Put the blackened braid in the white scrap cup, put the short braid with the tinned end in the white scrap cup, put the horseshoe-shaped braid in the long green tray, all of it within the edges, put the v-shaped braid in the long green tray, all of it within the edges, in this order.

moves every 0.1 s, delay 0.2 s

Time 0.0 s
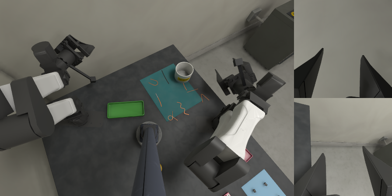C566 R581622341492539592568435534075 L430628366527522594424565506075

hold
R494496500498496497500
R486490501494490493500
R473485502489481487500
R462481503485472480500
R457484503484466473500
R458493502483463470500
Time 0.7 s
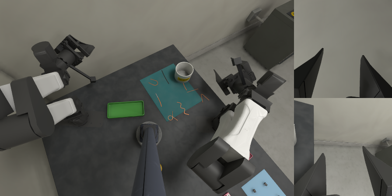C566 R578621341487543590565435540075 L430628366527522594424565506075

R461501500484462468500
R465505500485461467500
R467507499487459466500
R468507500489457466460
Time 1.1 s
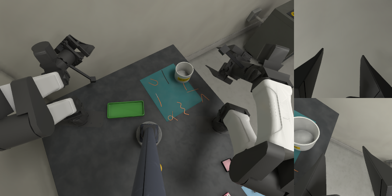C566 R563615343468558575531431566075 L430628366527522594424565506075

R469508500491455466460
R471509499493454467460
R472510499494452469481
R474512498494452469500
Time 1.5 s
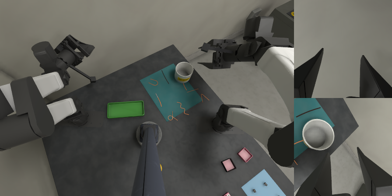C566 R552616345460575553484437576043 L430628366527522594424565506075

R476513497495451470500
R476513497496450470500
R477515496496449471500
R479517496496448472500
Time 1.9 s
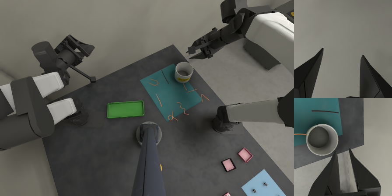C566 R540618347461586532439450561024 L430628366527522594424565506075

R480519496496448472500
R481522494496447473500
R482524493496446474500
R483527494496445474500
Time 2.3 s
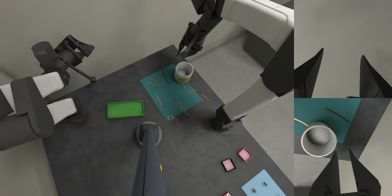C566 R530622348471594515409468528024 L430628366527522594424565506075

R485536497497451477500
R486547500499461482500
R491552501499473487500
R495549503
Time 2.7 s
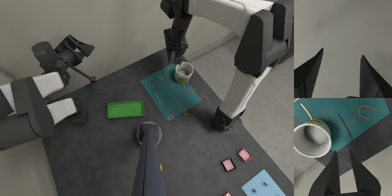C566 R521629348486599503402487483024 L430628366527522594424565506075

R497539506502492496500
hold
hold
hold
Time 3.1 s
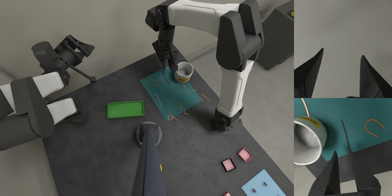C566 R518641347496600499407496463024 L430628366527522594424565506075

R500511502
R498516500499499500500
R495523499499501501500
R493528499498501502500
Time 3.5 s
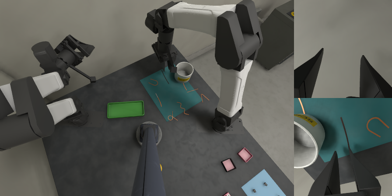C566 R517643348495600501407496463024 L430628366527522594424565506075

R491532499
R490529500498501502500
R489524500499501503500
R490520499
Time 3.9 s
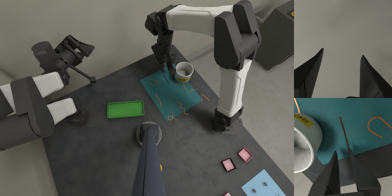C566 R516647348494600502407495463024 L430628366527522594424565506075

R491517498
R492516497499501502500
R493517496
R495518496
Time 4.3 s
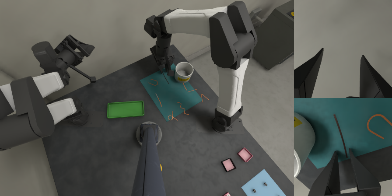C566 R514650350492600503407494463024 L430628366527522594424565506075

R495520496
R495521495
R495523495
hold
hold
R495523495498501501485
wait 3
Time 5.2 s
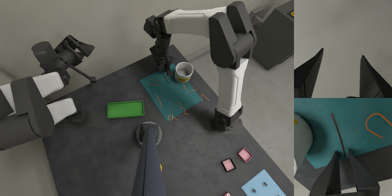C566 R513651350491600503407492463012 L430628366527522594424565506075

hold
hold
R497523496498501500497
hold
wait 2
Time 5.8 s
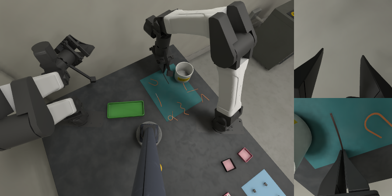C566 R513651350491600503407492463003 L430628366527522594424565506075

hold
hold
R497523495498501500506
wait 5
R498523495498501499497
hold
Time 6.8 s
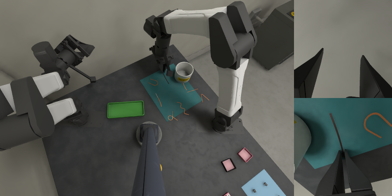C566 R513651350490599503407492463009 L430628366527522594424565506075

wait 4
R503501494500499499500
R508480494504497499500
R506464497510495503500
R503451500517494507500
R500439503524494511500
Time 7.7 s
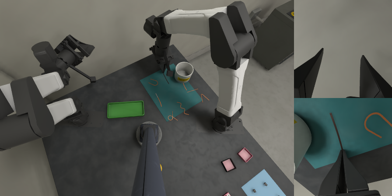C566 R513650350491599504407493463002 L430628366527522594424565506075

R499443505525494512500
R499461505
R500481504512497505500
R500497504
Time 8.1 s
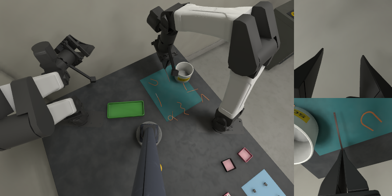C566 R514637349483597518409491459002 L430628366527522594424565506075

hold
hold
hold
R500500500500500500500
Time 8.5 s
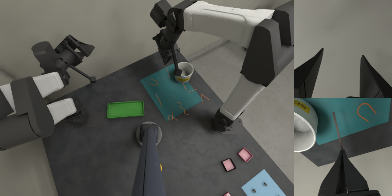C566 R514632350478594526410491457002 L430628366527522594424565506075

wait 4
R500489501506499502500
R500477502512497504500
R503464502518496507500
R507452501524496510500
R514447503528497511500
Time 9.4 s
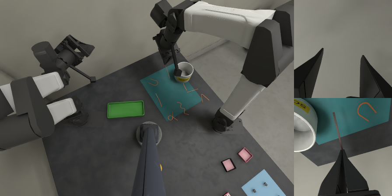C566 R514631350477593528410491456002 L430628366527522594424565506075

R521449505529498511500
R529459506529498509500
R535469506529498508500
R540479506529497507500
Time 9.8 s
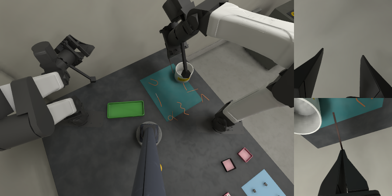C566 R518616349466582547413491452002 L430628366527522594424565506075

R542488506529495507500
R535502506524495505500
R525517506
R511526507
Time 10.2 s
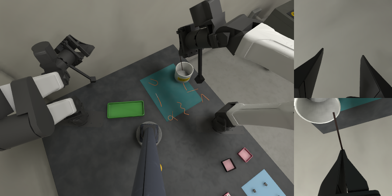C566 R530611348461566564413497451002 L430628366527522594424565506075

R500529507506494501500
R496521506504495501500
hold
hold
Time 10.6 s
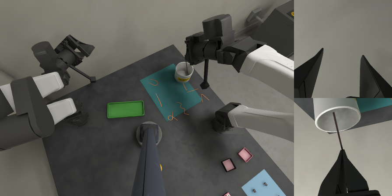C566 R536619349459560569414500449002 L430628366527522594424565506075

hold
hold
hold
R500508499502499501500
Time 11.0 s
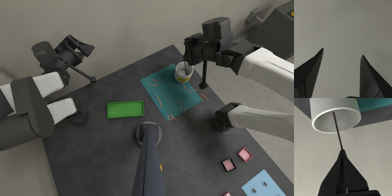C566 R535619350457557570415501447002 L430628366527522594424565506075

R501512497503499502500
R502521493502499503500
R502526490501499503500
R500523492
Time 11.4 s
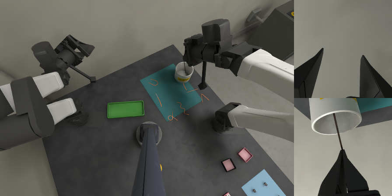C566 R535621349457557570415501447002 L430628366527522594424565506075

R498518495
R496510499502499504500
hold
hold
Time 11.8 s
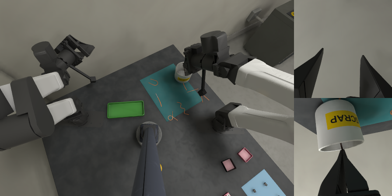C566 R536629346457558569415500447002 L430628366527522594424565506075

hold
hold
hold
R498501498500500502512
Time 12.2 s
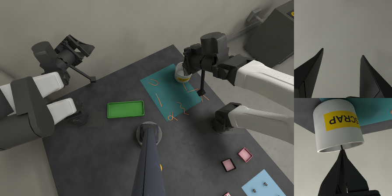C566 R536628347456556570416500446002 L430628366527522594424565506075

hold
hold
hold
R499501498500500502500
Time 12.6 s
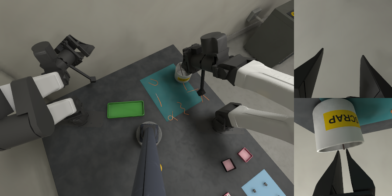C566 R535628347455556570416500446014 L430628366527522594424565506075

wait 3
R498500498
R494494495496501500500
R490487491492502497511
R484485483486504494500
R479483476481505491500
R478492468477508488500
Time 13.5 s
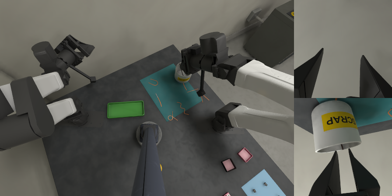C566 R534628346455558568416499446025 L430628366527522594424565506075

R480507457473509485500
R480519446471512483500
R478526438473513484500
R475532435479515488500
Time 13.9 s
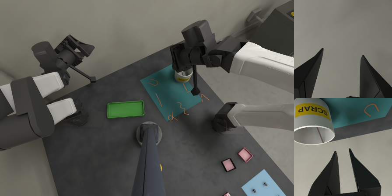C566 R522623338459571556416495445025 L430628366527522594424565506075

R473538437487516492500
R475543445493517496500
R477545456497517499500
R485546471
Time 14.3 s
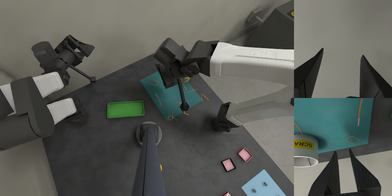C566 R513632319470586541414494450025 L430628366527522594424565506075

R491542485501513500500
R493528496
hold
hold
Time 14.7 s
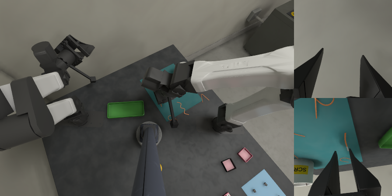C566 R509644308477589541409496458025 L430628366527522594424565506075

hold
R498509503500504502500
R499513503498504502500
R499515503498505502500
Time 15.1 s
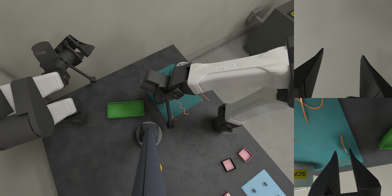C566 R507645309476587543408494462025 L430628366527522594424565506075

R500516502
R500515502497504501500
R499513501
R500513500
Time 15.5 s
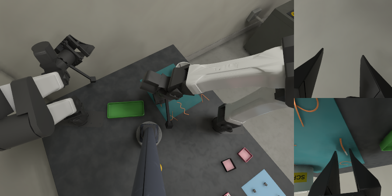C566 R507647310476587543407493464025 L430628366527522594424565506075

R500513499
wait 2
R501512498498501501481
hold
R500512498498501501500
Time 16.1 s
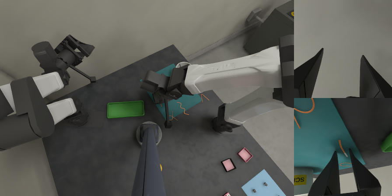C566 R507648310476587543407492465025 L430628366527522594424565506075

hold
hold
hold
R500490502497501501500
R502469507495502502500
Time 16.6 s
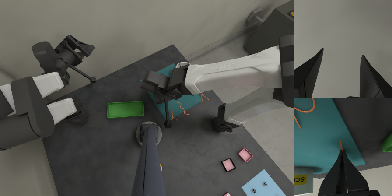C566 R507648311476587544407492465002 L430628366527522594424565506075

R509451514489504502500
R517435521484505501500
R524435525479506500500
R527455515481503497500
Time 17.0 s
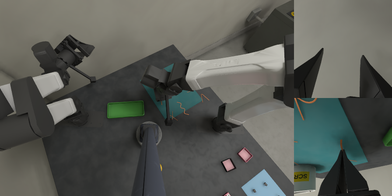C566 R508643313478589541405490469002 L430628366527522594424565506075

hold
R521496487
hold
hold
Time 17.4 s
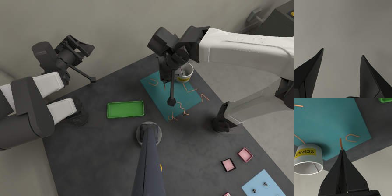C566 R512629322478592532404484478002 L430628366527522594424565506075

hold
hold
R500497498498498500500
hold
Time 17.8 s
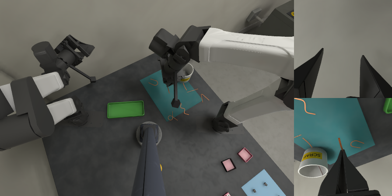C566 R514630319481594527404487476002 L430628366527522594424565506075

hold
R500500500500500500500
hold
hold
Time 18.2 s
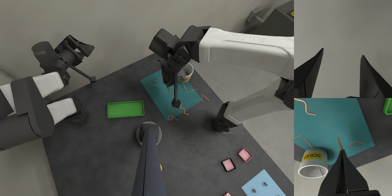C566 R515630319481595526404487476002 L430628366527522594424565506075

hold
hold
hold
hold
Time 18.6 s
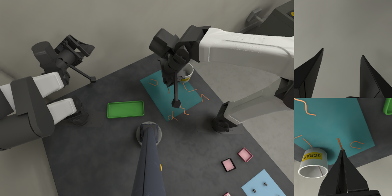C566 R515630319481595526404487476002 L430628366527522594424565506075

hold
hold
hold
hold
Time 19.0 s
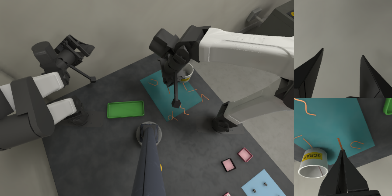C566 R515630319481595526404487476002 L430628366527522594424565506075

hold
hold
hold
hold
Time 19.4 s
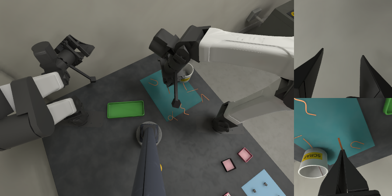C566 R515630319481595526404487476002 L430628366527522594424565506075

hold
hold
R509496509496501499500
R518491518491502497500
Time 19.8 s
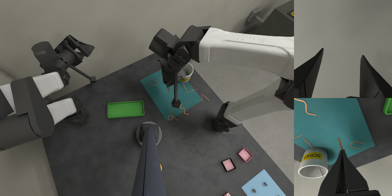C566 R515630319481595526404487476002 L430628366527522594424565506075

R529485527485504495500
R536479533480506494500
R540477532476506494500
R543479528473505493500
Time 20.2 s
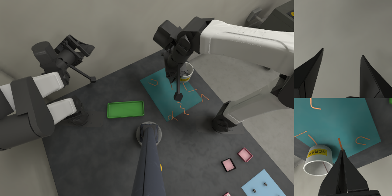C566 R519628326484596522402487483002 L430628366527522594424565506075

R544482523472505493500
R541487519473504493500
R534495515479502495500
R525502511
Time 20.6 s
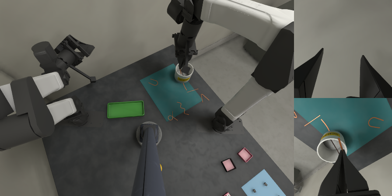C566 R530623339490599505401490496002 L430628366527522594424565506075

R515504505
hold
R501500500497498501500
hold
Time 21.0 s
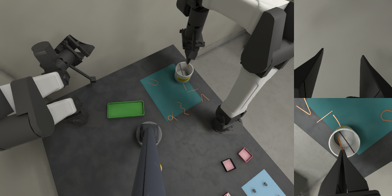C566 R538623343495600492400495500002 L430628366527522594424565506075

hold
hold
R498511498496499502500
R497523496494499503500
R497535497493498503500
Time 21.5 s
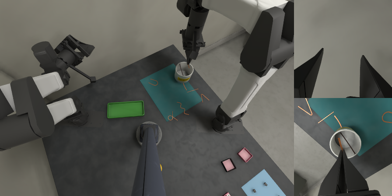C566 R538623343495599491400494500002 L430628366527522594424565506075

R498546499492498502500
R498545504
R497537508
R497525508
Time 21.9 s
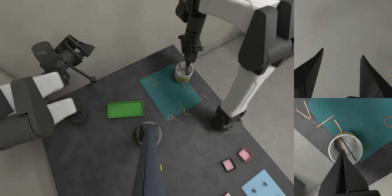C566 R538630341494599485400494499002 L430628366527522594424565506075

hold
R499510503
hold
hold
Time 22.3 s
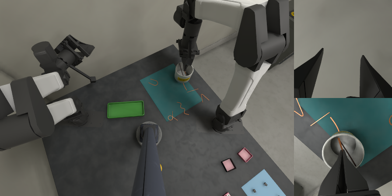C566 R538636343493599485400493499002 L430628366527522594424565506075

hold
hold
R501507498498499501512
hold
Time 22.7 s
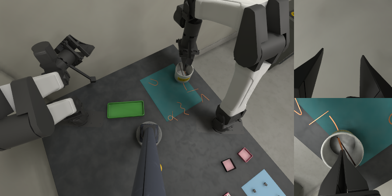C566 R538636344493599486400493499002 L430628366527522594424565506075

hold
hold
hold
R501506498498500501500
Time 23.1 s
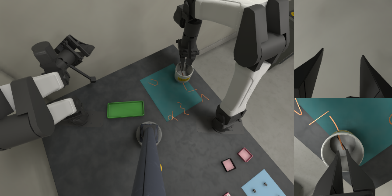C566 R538637344493599486400493498014 L430628366527522594424565506075

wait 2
R494491494503493506500
R486477491509486510511
R475468489518478513500
R465461489529471516500
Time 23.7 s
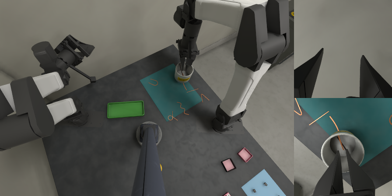C566 R537637343493599486400492497014 L430628366527522594424565506075

R454466488535467518500
R448480487537464517500
R447497488536463516500
R446512491535462513500
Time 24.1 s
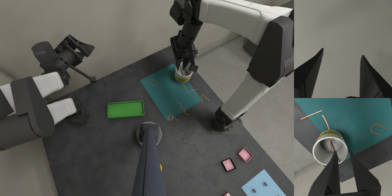C566 R528627339481598505406483471025 L430628366527522594424565506075

R445523494532459512500
R443530496529458511500
R442533497524457511500
R444534496519459511500
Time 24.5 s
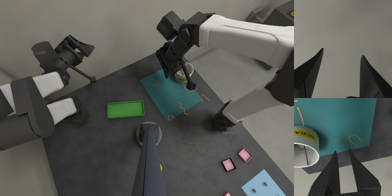C566 R515631331466592519425486436025 L430628366527522594424565506075

R453533498513466509500
R465531498509475506500
R477523498
hold
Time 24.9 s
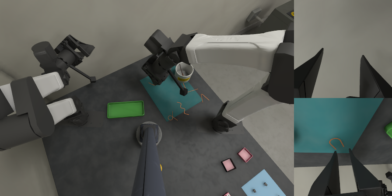C566 R502640329452586519452493413025 L430628366527522594424565506075

hold
hold
R500510505501498501500
R504514511502499501500
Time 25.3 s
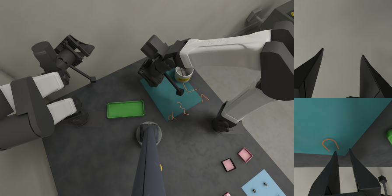C566 R498642329448584519459495409025 L430628366527522594424565506075

R506517513503500501500
R506518513503500500500
R504517511503499500500
R502515508503498500500
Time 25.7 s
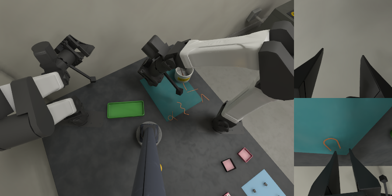C566 R498644332447582521459497409025 L430628366527522594424565506075

R500513507
R501514505
R502514503501499500500
R502514502
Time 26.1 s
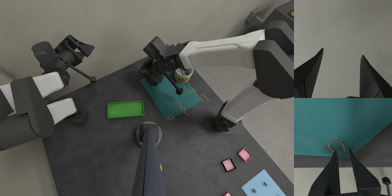C566 R499646334447582522459499409025 L430628366527522594424565506075

R503515501
R502514501
R502514501
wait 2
R502514501500499499481
hold
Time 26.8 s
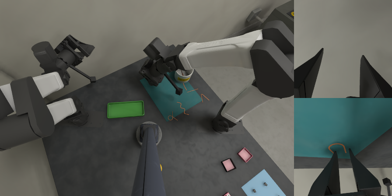C566 R498647334446581523460499409025 L430628366527522594424565506075

hold
hold
hold
hold
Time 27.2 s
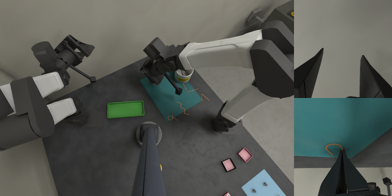C566 R498647334446581523459499409002 L430628366527522594424565506075

R503492503500501500500
R499472504499503501500
R483464497496512500500
R463458487492522499500
R443457478492533500500
R436469468491541499500 L500500500
R443488458488548496500
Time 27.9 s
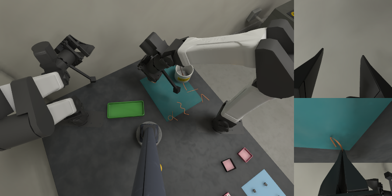C566 R493639334447581525453497412001 L430628366527522594424565506075

R455502453487554493500
R464506449485557493500
R469504446484557494500
R479506446485553493500
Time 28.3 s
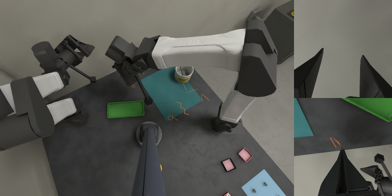C566 R471631321455583533428488431001 L430628366527522594424565506075

R489509449488547490500
R499515457491537488500
R507518468495526488500
R512517481497518489500
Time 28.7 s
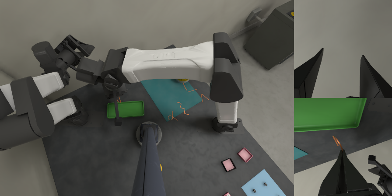C566 R460630305470589535407482467001 L430628366527522594424565506075

hold
hold
hold
hold
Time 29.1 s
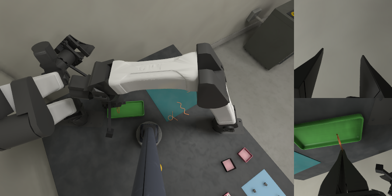C566 R462634298484593534402490482001 L430628366527522594424565506075

hold
R499503503502502499500
hold
hold
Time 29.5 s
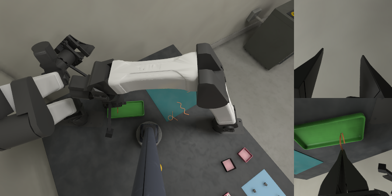C566 R463634298486593534402490484001 L430628366527522594424565506075

hold
hold
hold
hold
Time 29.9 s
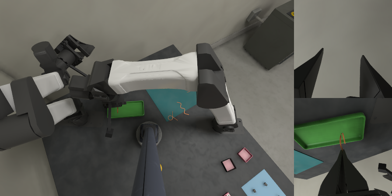C566 R463634298486593535402491484001 L430628366527522594424565506075

hold
hold
hold
hold
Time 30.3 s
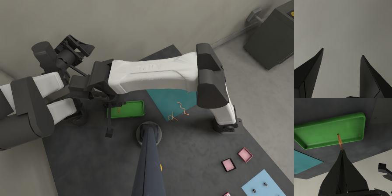C566 R463634298486593535402491484001 L430628366527522594424565506075

hold
hold
hold
hold
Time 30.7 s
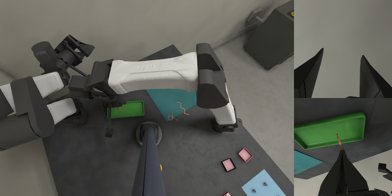C566 R463634298486593535402491484001 L430628366527522594424565506075

hold
R499505504
R498513510501504500500
R497522516501505501500
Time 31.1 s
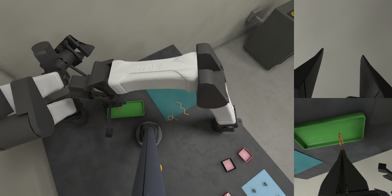C566 R463634298486593535402491484001 L430628366527522594424565506075

R498527517501505500500
R500531517501504499500
R500527513
R499521507
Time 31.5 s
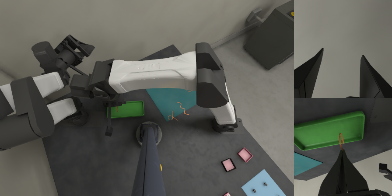C566 R463636300485592535401489487001 L430628366527522594424565506075

hold
hold
hold
R500514500501502499500
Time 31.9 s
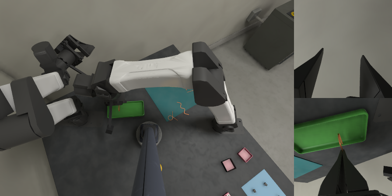C566 R462639302485592535401489488001 L430628366527522594424565506075

R499515497500503499500
R499516496
R500515496
R500515497501502499500
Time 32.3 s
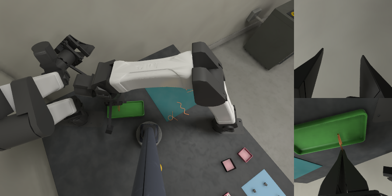C566 R462639301485592535401488488001 L430628366527522594424565506075

R501515497
hold
hold
hold
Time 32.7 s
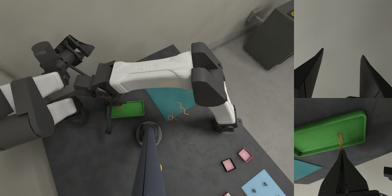C566 R462640301485592535401488489001 L430628366527522594424565506075

R500511497
R500511494501500498500
hold
R501511495501500498512
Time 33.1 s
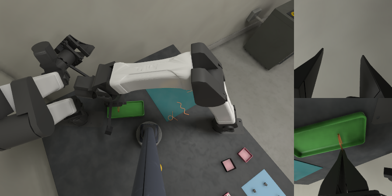C566 R462640300485592535401488489001 L430628366527522594424565506075

hold
hold
hold
hold
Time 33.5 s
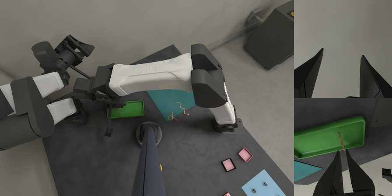C566 R461640299484592535401487488013 L430628366527522594424565506075

hold
R502492507501498499500
R504475516500495500514
R509467532502489502500
R515463546503482504500
R527462554505476506500
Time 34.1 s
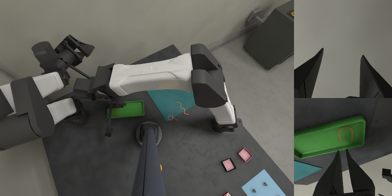C566 R462640300485592535401488488018 L430628366527522594424565506075

R539464553507471506500
R548472542508467505500
R550480529508463504500
R549486521508462505500
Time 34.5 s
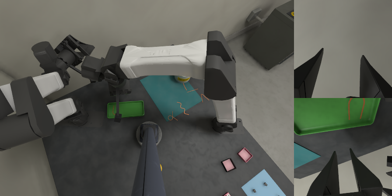C566 R469633314479591536404487476027 L430628366527522594424565506075

R548489516509462505500
R548491512509462505500
R546491509509462505500
R545493507509462505500
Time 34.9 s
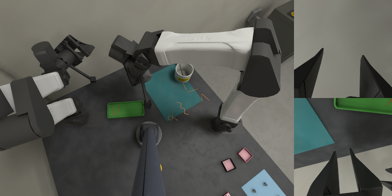C566 R486630322469589534413489451027 L430628366527522594424565506075

R546495504508462504500
R552500498506462501500
R558503494503462499500
R561505491503462498500
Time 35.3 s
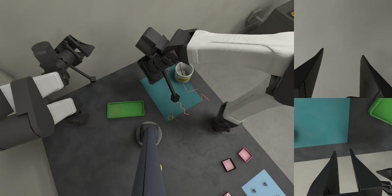C566 R501628325458586530431491429027 L430628366527522594424565506075

R565507489502463497500
R571511486502465496500
R575514484501468496500
R577517482500476496500
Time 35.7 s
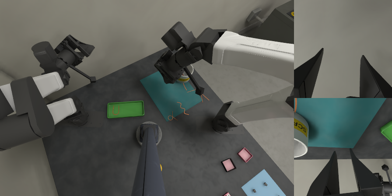C566 R517628326451585522452495413027 L430628366527522594424565506075

R577520481499484495500
R575525478498490495500
R570529475497495495500
R562532472497496496500
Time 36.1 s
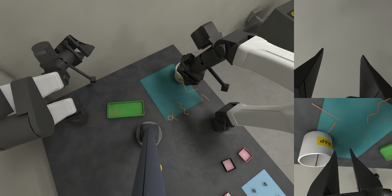C566 R539631326451586517466499406027 L430628366527522594424565506075

R551534471498496497500
R535532472499495498500
R521528477
R509520484
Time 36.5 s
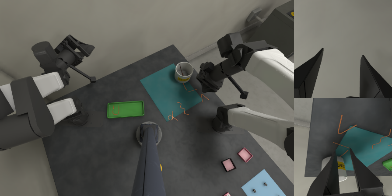C566 R560639321457588517462500407027 L430628366527522594424565506075

hold
hold
hold
R498504506505500500500
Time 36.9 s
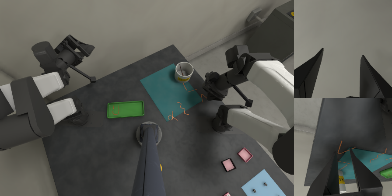C566 R566645316458589516465500406027 L430628366527522594424565506075

R499505513509504498500
R499506516510505497500
R499506516509505497500
hold
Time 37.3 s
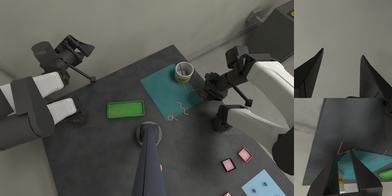C566 R565645317458589517467502406027 L430628366527522594424565506075

hold
hold
hold
R502507498
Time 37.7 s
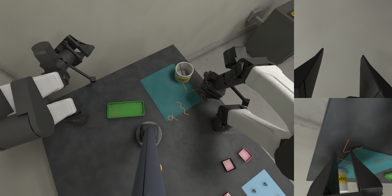C566 R565646320460588524464509407027 L430628366527522594424565506075

R502509496499502499500
R502511494498501499500
R502511494
R502510496
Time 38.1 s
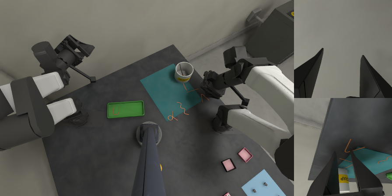C566 R565646320460588525464510407027 L430628366527522594424565506075

R502509497
R502510499
R501509500
R501509501
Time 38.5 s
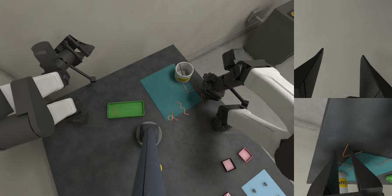C566 R565648319460589523463508407027 L430628366527522594424565506075

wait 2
R501508501500501499478
hold
R501508502501501499500
hold
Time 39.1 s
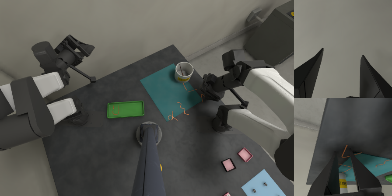C566 R565649318460589522463506407015 L430628366527522594424565506075

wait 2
R504487506503500498500
R503468509504499497500
R492453513502499498500
R476442517499499500500
R456446520499497502500
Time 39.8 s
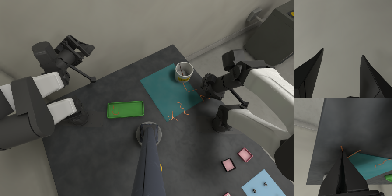C566 R565648318460589522463507407001 L430628366527522594424565506075

R442460516496496504500
R433473511496498505500
R427479510497501506500
R421480512500508508500
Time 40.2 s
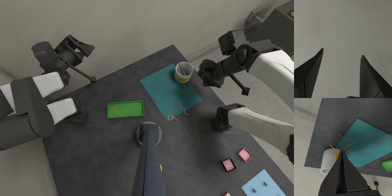C566 R554632325457587522471510405001 L430628366527522594424565506075

R416479514501517509500
R418481513501526510500
R422482512501533510500
R429486511500538509500
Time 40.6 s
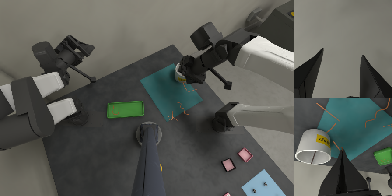C566 R534629324453587515476504403001 L430628366527522594424565506075

R436489509500541508500
R443493507499541505500
R449497505498541502500
R449499502496540500500
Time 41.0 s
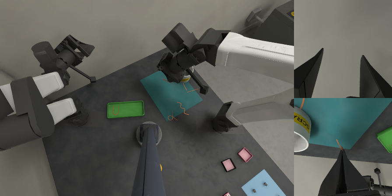C566 R514627324454586524455501410001 L430628366527522594424565506075

R448500500495540499500
R449502495493539497500
R451505489490538495500
R455508481487536494500
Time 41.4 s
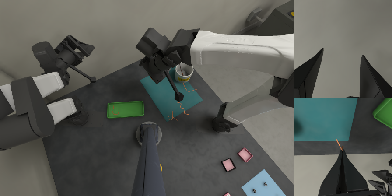C566 R498627324462586533431497428001 L430628366527522594424565506075

R459510473484534493500
R466513463482533492500
R472515455481531492500
R481516446480529491500
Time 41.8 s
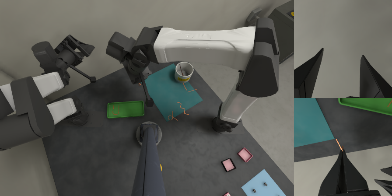C566 R482627320473590533414492450001 L430628366527522594424565506075

R489516441480526492500
R497517444482520493500
R502517452485515495500
R503514467489510497500
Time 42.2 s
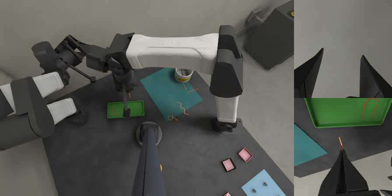C566 R472631309484596524404491473001 L430628366527522594424565506075

hold
hold
hold
hold
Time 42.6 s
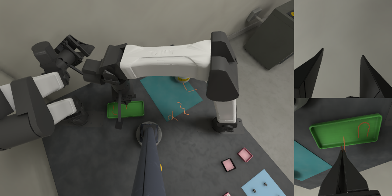C566 R472633298488598515402491483001 L430628366527522594424565506075

hold
hold
R502507496498501498500
hold
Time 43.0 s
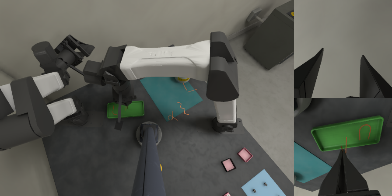C566 R473634297489598514402491485001 L430628366527522594424565506075

hold
hold
R503516499499502498500
R504525501
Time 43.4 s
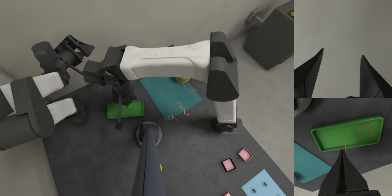C566 R473634297489598514402491485001 L430628366527522594424565506075

R504531500
R503533499
R499527499
R496522499
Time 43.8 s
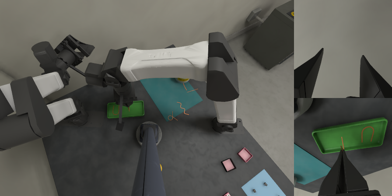C566 R474637297491599513401493486001 L430628366527522594424565506075

R496517500
hold
hold
R500512499
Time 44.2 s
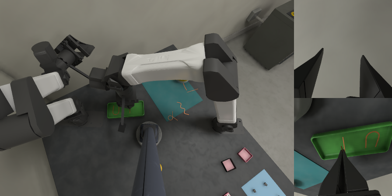C566 R474641297490599514401492486001 L430628366527522594424565506075

hold
R502512499499501498512
R502512499
hold
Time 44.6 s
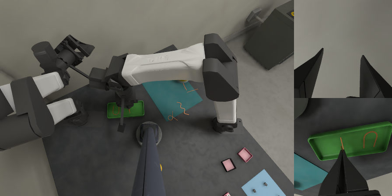C566 R473642297489598514401491486001 L430628366527522594424565506075

hold
hold
hold
R501490501499502500540
R501469504500501502540
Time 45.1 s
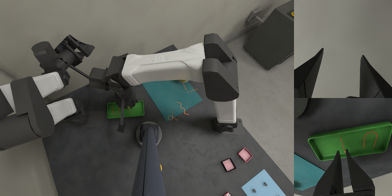C566 R473642297489598514401491485013 L430628366527522594424565506075

R503451511503500502540
R504434521507498502528
R505426533514496504500
R510427544520494504500
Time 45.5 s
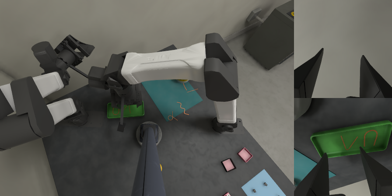C566 R474638298490598514401492486074 L430628366527522594424565506075

R512437551524493504500
R511449553526493504500
R510466550523494503500
R511481542518495500500
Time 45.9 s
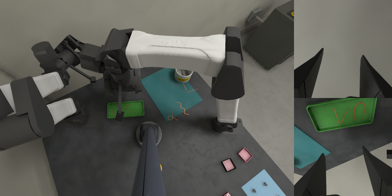C566 R473621308483595527402488481075 L430628366527522594424565506075

R507488532513496501500
hold
hold
hold
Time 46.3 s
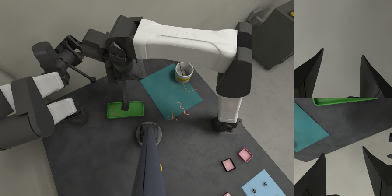C566 R475617318482590539403491476075 L430628366527522594424565506075

hold
hold
hold
hold
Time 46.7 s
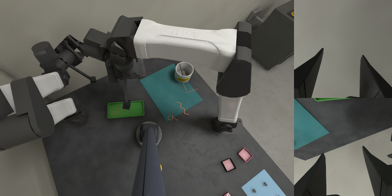C566 R475617319482590541404493475075 L430628366527522594424565506075

hold
hold
hold
hold
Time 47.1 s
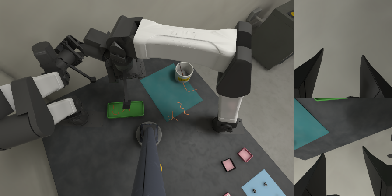C566 R475617319482590541404493475075 L430628366527522594424565506075

hold
hold
hold
hold
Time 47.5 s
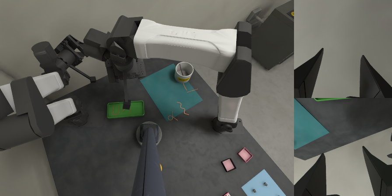C566 R475617319482590541404493475075 L430628366527522594424565506075

done
